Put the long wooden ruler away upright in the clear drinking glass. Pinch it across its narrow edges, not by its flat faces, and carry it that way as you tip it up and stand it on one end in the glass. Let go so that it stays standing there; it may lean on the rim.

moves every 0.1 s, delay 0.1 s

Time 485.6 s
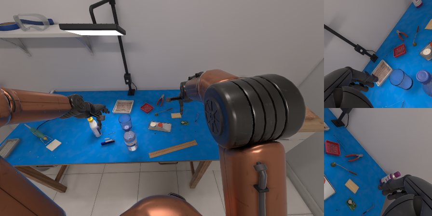C545 R528617373500600500505500600080t513490603i518589604m503590605r489590602e534532282 L433620352500600499494499400080t513510603i518411604m503411605r489410602e433526267

hold
Lm500501500
Li498500500m500516499r500509501
Li496500500m500537488r500536496
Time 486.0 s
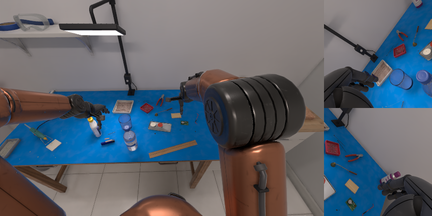C545 R528617373500600500505500600080t513490603i518589604m503590605r489590602e534532282 L433620352500600499494499400080t513510603i518411604m503412605r489410602e433526267

Li496500500m501547468r502553473
Li497500500m502535463r502543457
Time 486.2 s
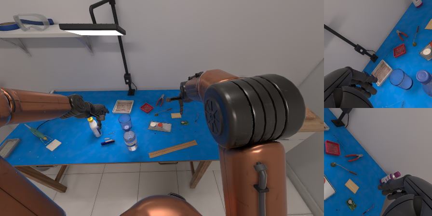C545 R528617373500600500505500600080t513490603i518589604m503590605r489590602e534532282 L433620352500600499494499400072t513510603i515411604m503439599r489435601e433526267

Lm501515474r502520463
hold
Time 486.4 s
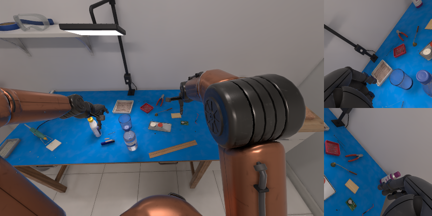C545 R528617373500600500505500600080t513490603i518589604m503590605r489590602e534532282 L433620352500600499494499400061t513510603i513411604m505462572r491466569e433526267

Lm500501495r500501494
Lt500499500i500501500m500500496r500499495
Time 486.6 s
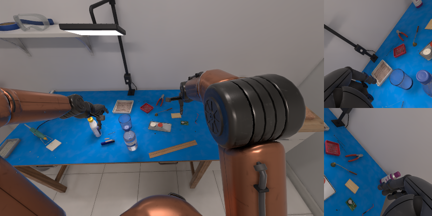C545 R528617373500600500505500600080t513490603i518589604m503590605r489590602e534532282 L433620352500600499494499400060t513511603i513411604m505463566r491467560e433526267

L503501500t500492501i500509500
L509504501500499499500t500488496i500514493
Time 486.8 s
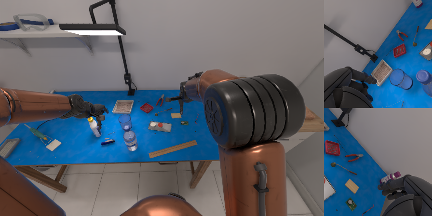C545 R528617373500600500505500600080t513490603i518589604m503590605r489590602e534532282 L433620352500600499494499400059t513509603i513413604m505464563r491467557e433526267

L518510501500498498500t500486490i500515487
L527516502500498497500t500488487i500509488
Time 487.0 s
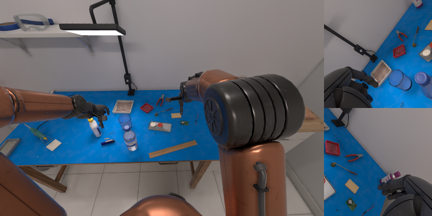C545 R528617373500600500505500600080t513490603i518589604m503590605r489590602e534532282 L436621353501600499495499400043t513500603i513425601m505463563r491466555e434526268

L536520504501497497500t500489498i500507500m500500499r500500499
L542524504501496496500t500499497i500500498r501500500
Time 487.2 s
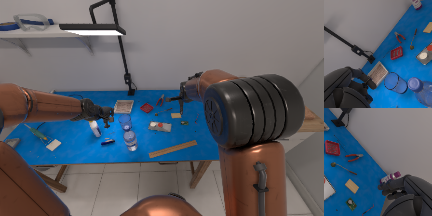C545 R528617373500600500505500600080t513490603i518589604m503590605r489590602e534532282 L443625353503600499497500400033t513492594i513430592m505463563r491466555e437527271

L545527504501496496500t500496499i501505498
L545528504501496496500t500487496i502513493m500500498r500500498
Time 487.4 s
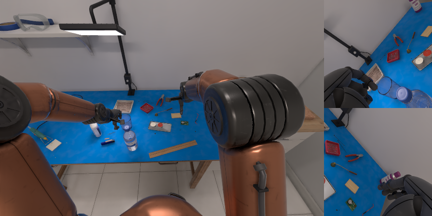C545 R528617373500600500505500600080t513490603i518589604m503590605r489590602e534532282 L452631354506600500500500400030t513490595i513432593m505463562r492466555e442527276

L545528504501496496500t499502498i499498499m500500501r500500501
L545529504500496496500t500505497
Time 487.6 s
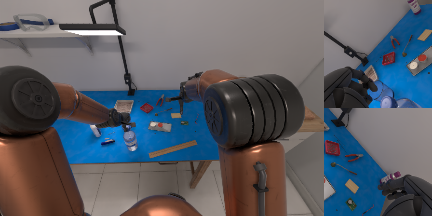C545 R528617373500600500505500600080t513490603i518589604m503590605r489590602e534532282 L462637355509600501503501400019t513484593i514440590m505463561r492466554e449529283

L544530504500496496500t500507498r500500501
L543530504501496495500t500503499
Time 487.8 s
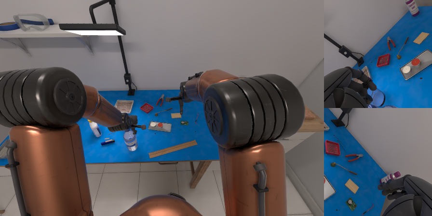C545 R528617373500600500505500600080t513490603i518589604m503590605r489590602e534532282 L472644356512599501506501400029t513489591i513432591m505463563r492466556e456532289

L543530504501496495500i500499500
L542531504501496496500
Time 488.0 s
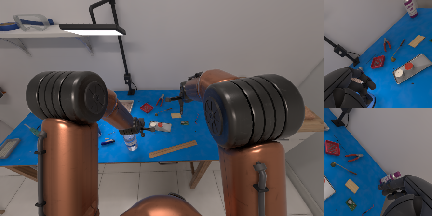C545 R528617373500600500505500600080t513490603i518589604m503590605r489590602e534532282 L482650357516599503510501400031t513491591i513431591m505463563r492466555e463536295

L542532503501496496500
L541533503501496496500
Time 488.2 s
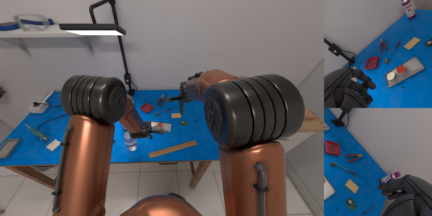C545 R528617373500600500505500600080t513490603i518589604m503590605r489590602e534532282 L491657358518598504513501401031t513491591i513431591m505463563r492466555e471542300

L540534504501496495500
L540535504501496495500
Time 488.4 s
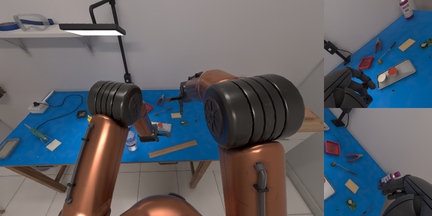C545 R528617373500600500505500600080t513490603i518589604m503590605r489590602e534532282 L500665359521598505516501401031t513491591i513431591m505463563r492466555e479548305

L538536503500496495500
L536537502501496495500
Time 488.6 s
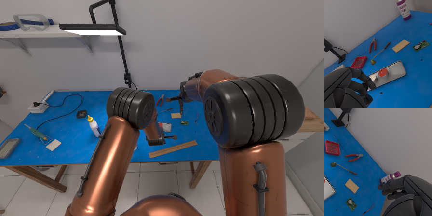C545 R528617373500600500505500600080t513490603i518589604m503590605r489590602e534532282 L509673360525597506519501402031t513491591i513431591m505463563r492466555e485556308

R500499499 L534539502501495495500
L531542503501494494500
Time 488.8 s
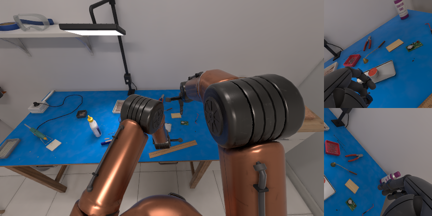C545 R528617373500600500505500600080t513490603i518589604m503590605r489590602e534532282 L517681360528596507522501403031t513491591i513431591m505463563r492466555e491564310

L525540502501495494500
L517535501501496496500
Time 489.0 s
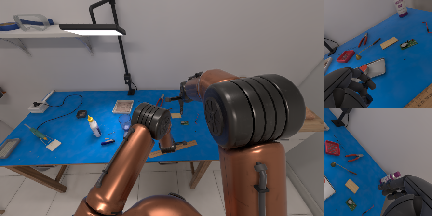C545 R528617373500600500505500600080t513490603i518589604m503590605r489590602e534532282 L523691361532594509527500404031t513491591i513431591m505463563r492466555e496574312

L508527501501498498500
L504518500
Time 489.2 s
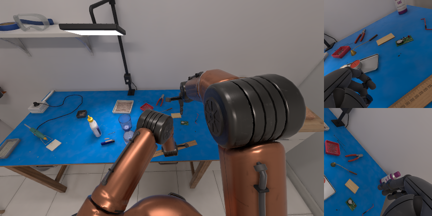C545 R528617373500600500505500600080t513490603i518589604m503590605r489590602e534532282 L527698361534594510529500404031t513491591i513431591m505463563r492466555e499582313

L501509500
L500503500
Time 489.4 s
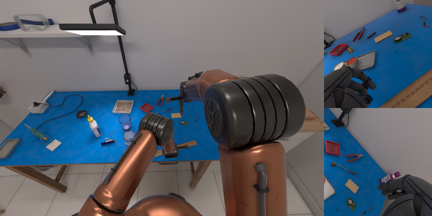C545 R528617373500600500505500600080t513490603i518589604m503590605r489590602e534532282 L527701361534593511529500404031t513491591i513431591m505463563r492466555e500586314

hold
hold
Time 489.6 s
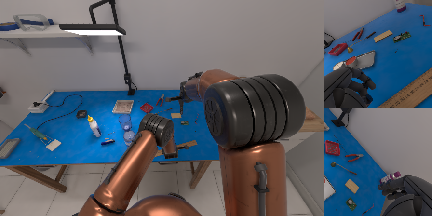C545 R528617373500600500505500600080t513490603i518589604m503590605r489590602e534532282 L527702361534593511529500404031t513491591i513431591m505463563r492466555e500587314

hold
hold
hold
L500499500
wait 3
L500504501
L500511502
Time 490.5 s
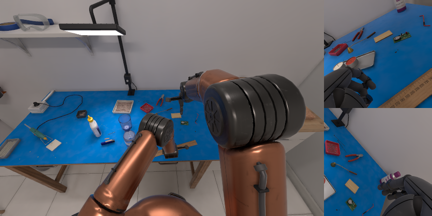C545 R528617373500600500505500600080t513490603i518589604m503590605r489590602e534532282 L527701362534593511529500404031t513491591i513431591m505463563r492466555e500587314

L499519503
L499524502
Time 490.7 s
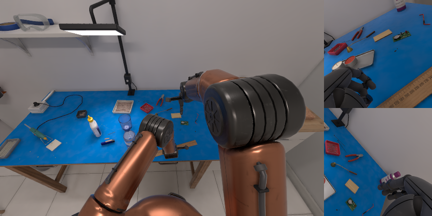C545 R528617373500600500505500600080t513490603i518589604m503590605r489590602e534532282 L527704362534593511529500404031t513491591i513431591m505463563r492466555e500590315

L500521501
L500516500
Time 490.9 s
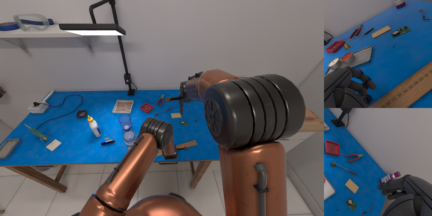C545 R528617373500600500505500600080t513490603i518589604m503590605r489590602e534532282 L527709363534593511529500404031t513491591i513431591m505463563r492466555e500595315

L500510500
L500505500
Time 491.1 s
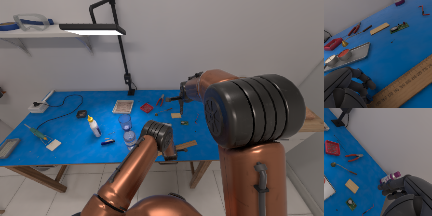C545 R528617373500600500505500600080t513490603i518589604m503590605r489590602e534532282 L527713363534593511529500404031t513491591i513431591m505463563r492466555e500599315

L500504500
hold
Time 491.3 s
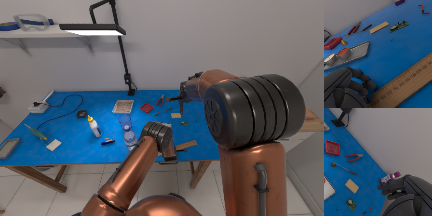C545 R528617373500600500505500600080t513490603i518589604m503590605r489590602e534532283 L527713363534593511529500404031t513491591i513431591m505463563r492466555e500599316

hold
Lt500495500i501505500
hold
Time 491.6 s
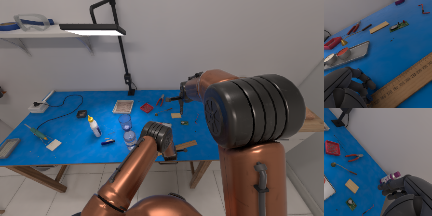C545 R528617373500600500505500600080t513490603i518589604m503590605r489590602e534532283 L527713363535593510529500404031t513491591i513431591m505463563r492466555e499599316

Li500505500
Lt499494500i500505500
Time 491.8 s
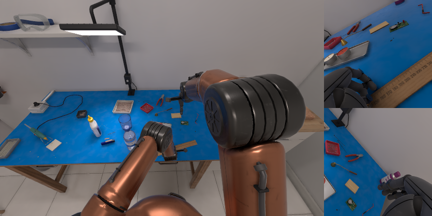C545 R528617373500600500505500600080t513490603i518589604m503590605r489590602e534532283 L527714363535593510529500404028t514489591i514434591m505463563r492466555e499599316

Li500505500
L500503499i501505500
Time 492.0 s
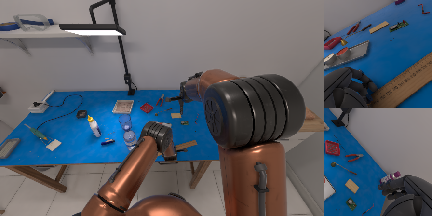C545 R528617373500600500505500600080t513490603i518589604m503590605r489590602e534532282 L527714363535593510529500404025t515488591i513437591m505463563r492466555e499600316

Lt499501500i500501500
Lt499498500i501503499m500500499
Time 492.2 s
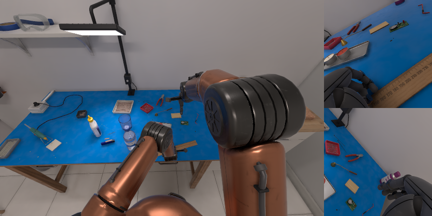C545 R528617373500600500505500600080t513490603i518589604m503590605r489590602e534532282 L527714363534593511529500404022t515486590i514439591m505463563r492466555e500600315

Lt499497500m501500497r500500498
Lt499496500i501504499
L500500499i500505499m500500497r500500497
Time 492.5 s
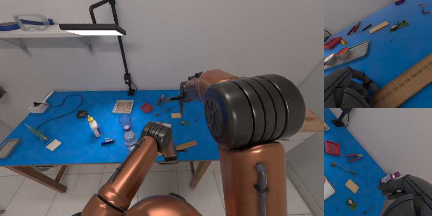C545 R528617373500600500505500600080t513490603i518589604m503590605r489590602e534532282 L527714363534593511529500404022t515485590i514439591m505463561r492466554e500600315

L500495500m500500497
L500487500500500499500
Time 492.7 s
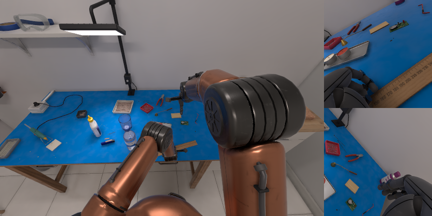C545 R528617373500600500505500600080t513490603i518589604m503590605r489590602e534532282 L527713363534593511529500404021t515485591i514439591m505463559r492466553e500600315

L499476501t500496498i501506498m500500498r500499498
L497465503501500496500t500497499i501504499m500500498
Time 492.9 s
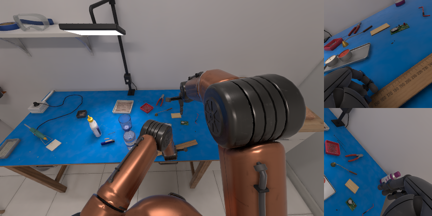C545 R528617373500600500505500600080t513490603i518589604m503590605r489590602e534532282 L527710363535593511529500404021t514485591i514439592m505463558r492466552e499597315

L495455506503500492500m500500498r500499498
L491450511503499489500r500499498
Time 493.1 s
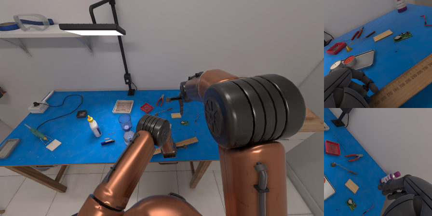C545 R528617373500600500505500600080t513490603i518589604m503590605r489590602e534532282 L526701364539591512529500404021t514485591i514439592m505463556r492465550e497591316

L488450515504498488500
L486452518504498487500m500499499
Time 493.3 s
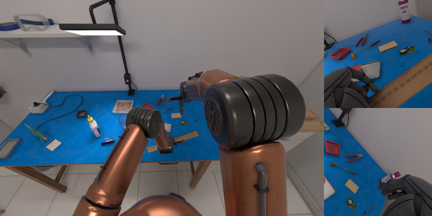C545 R528617373500600500505500600080t513490603i518589604m503590605r489590602e534532282 L524690367546587515530500405021t514485591i514439592m505463556r492465549e490582318

L484454521504498487500
L481456524505498487500
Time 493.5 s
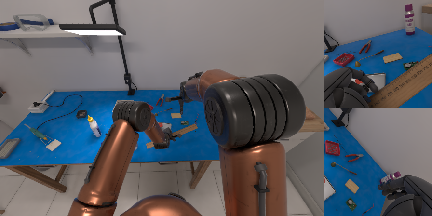C545 R528617373500600500505500600080t513490603i518589604m503590605r489590602e534532282 L522680371554582518532500405022t514485591i514439592m505463555r492464549e481575319

L479459526505498487500
L477462527505498486500
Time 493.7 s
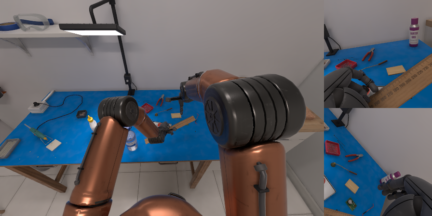C545 R528617373500600500505500600080t513490603i518589604m503590605r489590602e534532282 L518670377562576522534500406022t514485591i514439592m505462555r492464549e471571319

L474464529505498486500
L472466529505498487500
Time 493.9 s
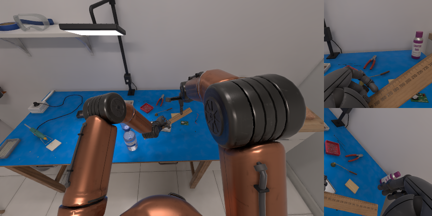C545 R528617373500600500505500600080t513490603i518589604m503590605r489590602e534532282 L513662383569568526535500406022t514485591i514439592m505462555r492464549e461568319

L470468530505498487500
L468471530505498486500
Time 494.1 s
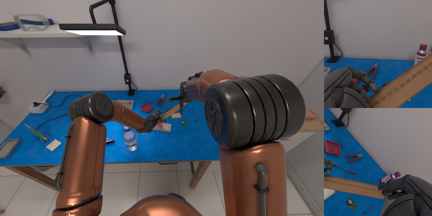C545 R528617373500600500505500600080t513490603i518589604m503590605r489590602e534532282 L507654390575560529537500407022t514485591i514439592m505462555r492464549e452568318

L466474530506498486500
L463476529506498487500
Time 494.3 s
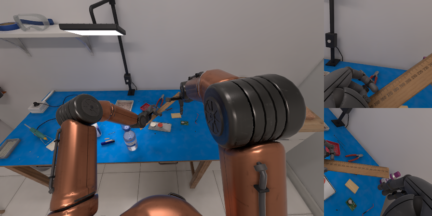C545 R528617373500600500505500600080t513490603i518589604m503590605r489590602e534532282 L500648397580550533538500408022t514485591i514439592m505462555r492464549e442570317

L461479527506498487500e465522494
L459481526506498486500
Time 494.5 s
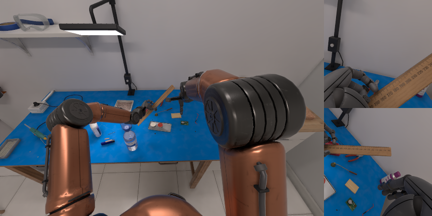C545 R528617373500600500505500600080t513490603i518589604m503590605r489590602e534532282 L492642403584541536540500408022t514485591i514439592m505462555r492464549e434574315

L457484524507498486500
L454487521507497486500i500505499
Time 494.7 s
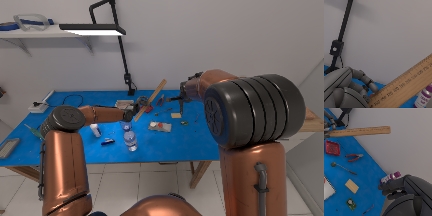C545 R528617373500600500505500600080t513490603i518589604m503590605r489590602e534532282 L483638409587530539541500409022t514485591i514439592m505462555r492464549e426580314

L452490518507497487500t500496498i500506498m500500499r500500499
L451492513507498487500t500497499i500504499
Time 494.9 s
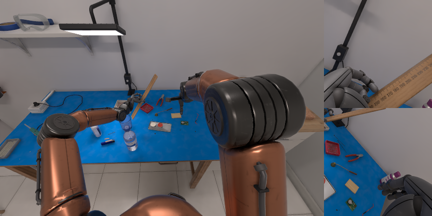C545 R528617373500600500505500600080t513490603i518589604m503590605r489590602e534532282 L472635414588519543544500410022t514485591i514439592m505462555r492464549e419587312

L450495509507498487500
L454498505506498488500m500500501
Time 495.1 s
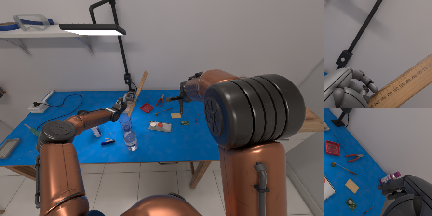C545 R528617373500600500505500600080t513490603i518589604m503590605r489590602e534532282 L461633417589508545545500411022t515485591i514439592m505462554r492464548e415594310

L462500502505499490500r500500501
L473501499503499493500
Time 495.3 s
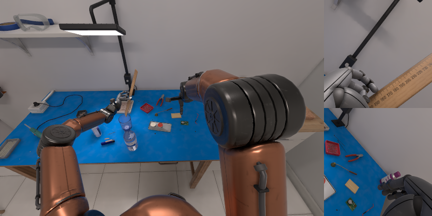C545 R528617373500600500505500600080t513490603i518589604m503590605r489590602e534532282 L451633418589498546546500411022t515485591i514439592m505462554r492464548e413598309

L483500499502499495500
L491500499
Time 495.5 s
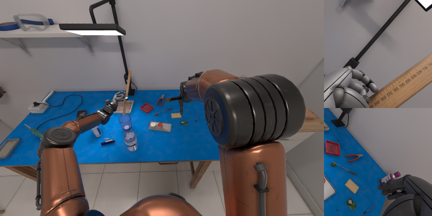C545 R528617373500600500505500600080t513490603i518589604m503590605r489590602e534532282 L446633418588493547547500412022t515485591i514439592m505462555r492464549e413600308

hold
hold
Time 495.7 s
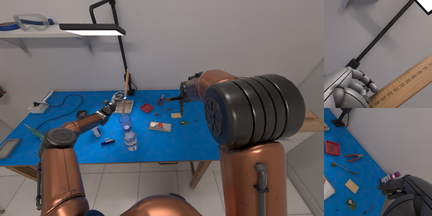C545 R528617373500600500505500600080t513490603i518589604m503590605r489590602e534532282 L445633418588491547547500412022t515485591i514439592m505462555r492464549e413602308

hold
L500504500
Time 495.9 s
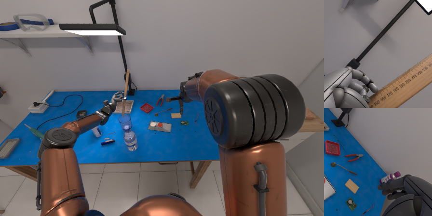C545 R528617373500600500505500600080t513490603i518589604m503590605r489590602e534532282 L445633418588492547547500412022t515485591i514439592m505462555r492464549e413602308

L501510501
L503520502500500502500
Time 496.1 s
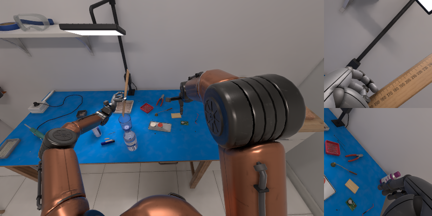C545 R528617373500600500505500600080t513490603i518589604m503590605r489590602e534532282 L444635418588492547547500412022t515485591i514439592m505462555r492464549e413602308

L505528502499499503500
L506533502498499505500
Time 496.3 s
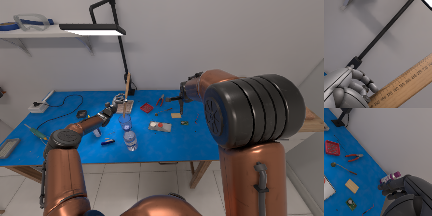C545 R528617373500600500505500600080t513490603i518589604m503590605r489590602e534532282 L445640418588493547547500412022t515485591i514439592m505462555r492464549e414605309

L506536503497500506500
L506537503497500507500
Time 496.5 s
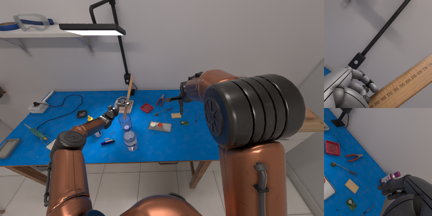C545 R528617373500600500505500600080t513490603i518589604m503590605r489590602e534532282 L447648419588498548548501412022t515485591i514439592m505462555r492464549e417609310

L507536502496499508500
L506532502496499508500
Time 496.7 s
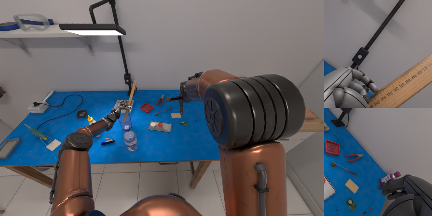C545 R528617373500600500505500600080t513490603i518589604m503590605r489590602e534532282 L448656420588504548548501412022t515485591i514439592m505462555r492464549e420614312

L505527502497499508500
L504522501497499506500
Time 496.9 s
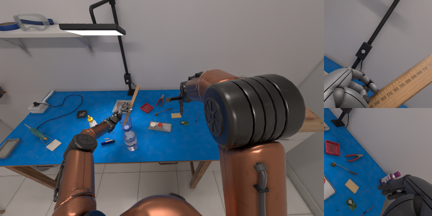C545 R528617373500600500505500600080t513490603i518589604m503590605r489590602e534532282 L449663420587510548548502412022t515485591i514439592m505462555r492464549e424618312

L503516501498499505500
L502510501
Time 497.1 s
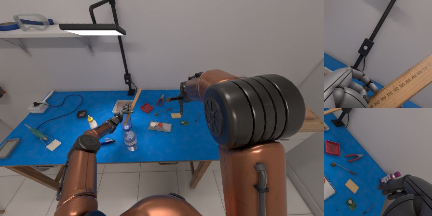C545 R528617373500600500505500600080t513490603i518589604m503590605r489590602e534532282 L450668420586515548549502413022t515485591i514439592m505462555r492464549e426620313

L500506500499500502500
hold
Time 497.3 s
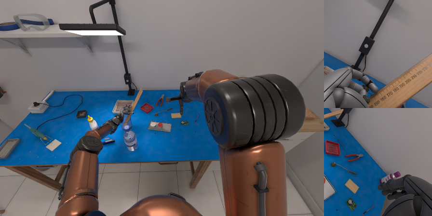C545 R528617373500600500505500600080t513490603i518589604m503590605r489590602e534532282 L450670420586517548549502413022t515485591i514439592m505462555r492464549e427622313

hold
hold
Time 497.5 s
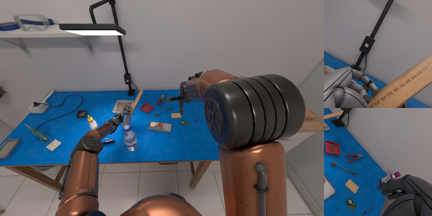C545 R528617373500600500505500600080t513490603i518589604m503590605r489590602e534532282 L450670420586518548549502413022t515485591i514439592m505462555r492464549e428622313

Lt500499499i500502499
Lt499500500i500501500
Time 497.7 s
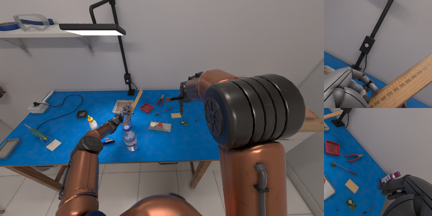C545 R528617373500600500505500600080t513490603i518589604m503590605r489590602e534532282 L450670420586518548549502413022t515485591i514439592m505462555r492464549e428622313

Lt500502500i500498500
Lt499505500i499495500
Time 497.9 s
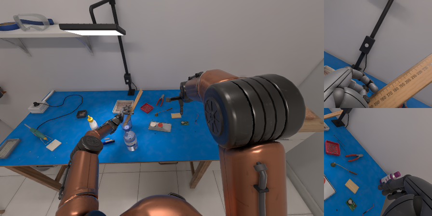C545 R528617373500600500505500600080t513490603i518589604m503590605r489590602e534532282 L450670420586518548549502413022t514485591i514438592m505462555r492464549e428622313

Lt499507500i499492500m500500502r500501502
Lt498504500m500501504r500501504
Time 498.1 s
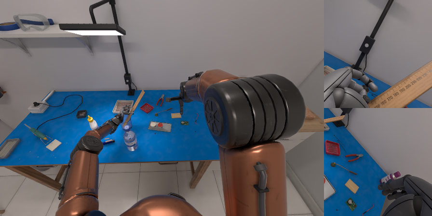C545 R528617373500600500505500600080t513490603i518589604m503590605r489590602e534532282 L450670420586518548549502413027t514488591i513435592m505462555r492464549e428622313

Lt499502500m500501505r500501504
Lm500501504r500501504
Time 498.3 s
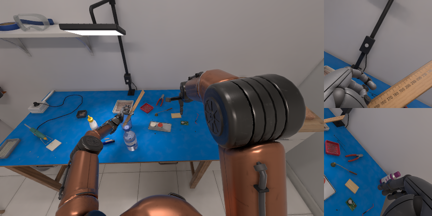C545 R528617373500600500505500600080t513490603i518589604m503590605r489590602e534532282 L450670420586518548549502413031t513491591i513431592m505463558r492465552e428622313

L499498499t501504506i500491510m500500503
L497495498t501510512i500482512m500500502r500500502
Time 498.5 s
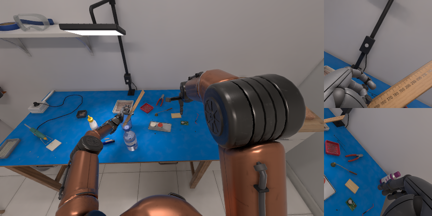C545 R528617373500600500505500600080t513490603i518589604m503590605r489590602e534532282 L450670420586518548549502413032t513492591i513430593m505464560r492466554e428622313

L493490496t499517511
L489484493t501514506i501493503m500500501
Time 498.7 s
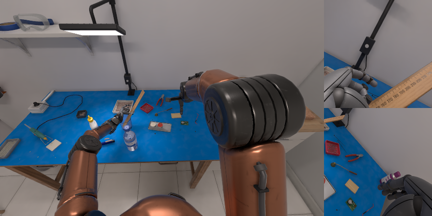C545 R528617373500600500505500600080t513490603i518589604m503590605r489590602e534532282 L449669420586518548549502413046t514498601i512416603m505463562r492466555e426621313

L484478490t500509500i501497500
L480473488t500503499i500499500e472475489
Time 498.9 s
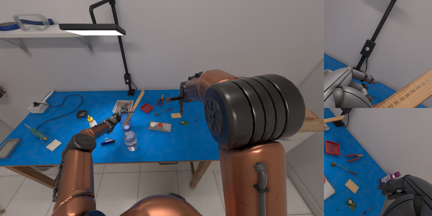C545 R528617373500600500505500600080t513490603i518589604m503590605r489590602e534532282 L446665418586518548549502413058t513509604i513412604m505464562r492466555e423617312

L479471487e473474487
L480473488
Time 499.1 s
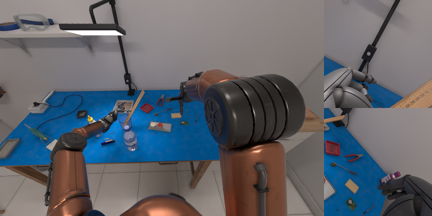C545 R528617373500600500505500600080t513490603i518589604m503590605r489590602e534532282 L442659416586518549549502413060t513510603i513411604m505463562r492466555e417611310

L484478491
L490485494
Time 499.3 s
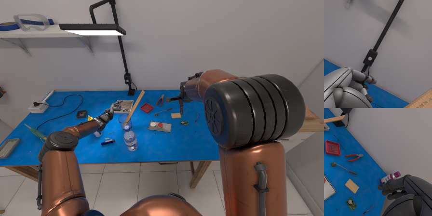C545 R528617373500600500505500600080t513490603i518589604m503590605r489590602e534532282 L437653413586518549549502413060t513510603i513411604m505463562r492466555e412606307

L495492496
L498497498
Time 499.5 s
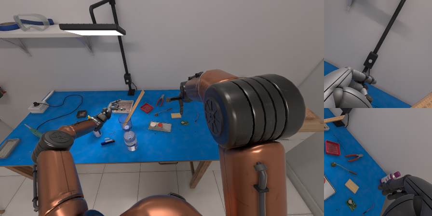C545 R528617373500600500505500600080t513490603i518589604m503590605r489590602e534532282 L435651412586518548549502413060t513510603i513411604m505463562r492466555e410602306

hold
hold
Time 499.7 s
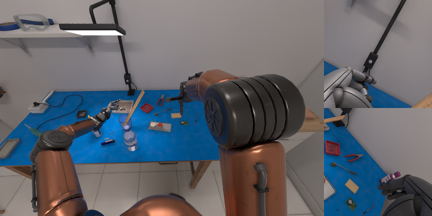C545 R528617373500600500505500600080t513490603i518589604m503590605r489590602e534532282 L435650412586518548549502413060t513510603i513411604m505463562r492466555e409601305

hold
hold
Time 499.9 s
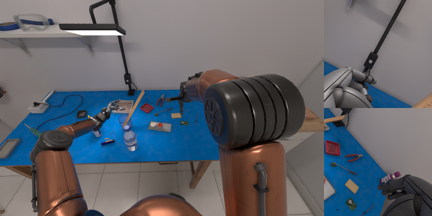C545 R528617373500600500505500600080t513490603i518589604m503590605r489590602e534532282 L435650412586518548549502413060t513510603i513411604m505463562r492466555e409601305

hold
hold
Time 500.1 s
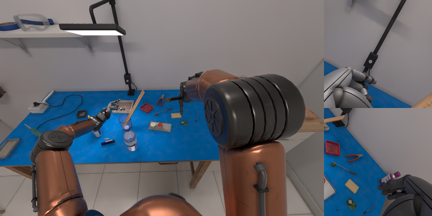C545 R528617373500600500505500600080t513490603i518589604m503590605r489590602e534532282 L435650412586518548549502413060t513510603i513411604m505463562r492466555e409601305

hold
hold
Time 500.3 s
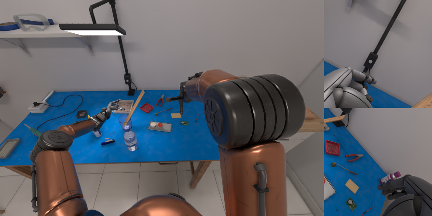C545 R528617373500600500505500600080t513490603i518589604m503590605r489590602e534532282 L435650412586518548549502413060t513510603i513411604m505463562r492466555e409601305

done
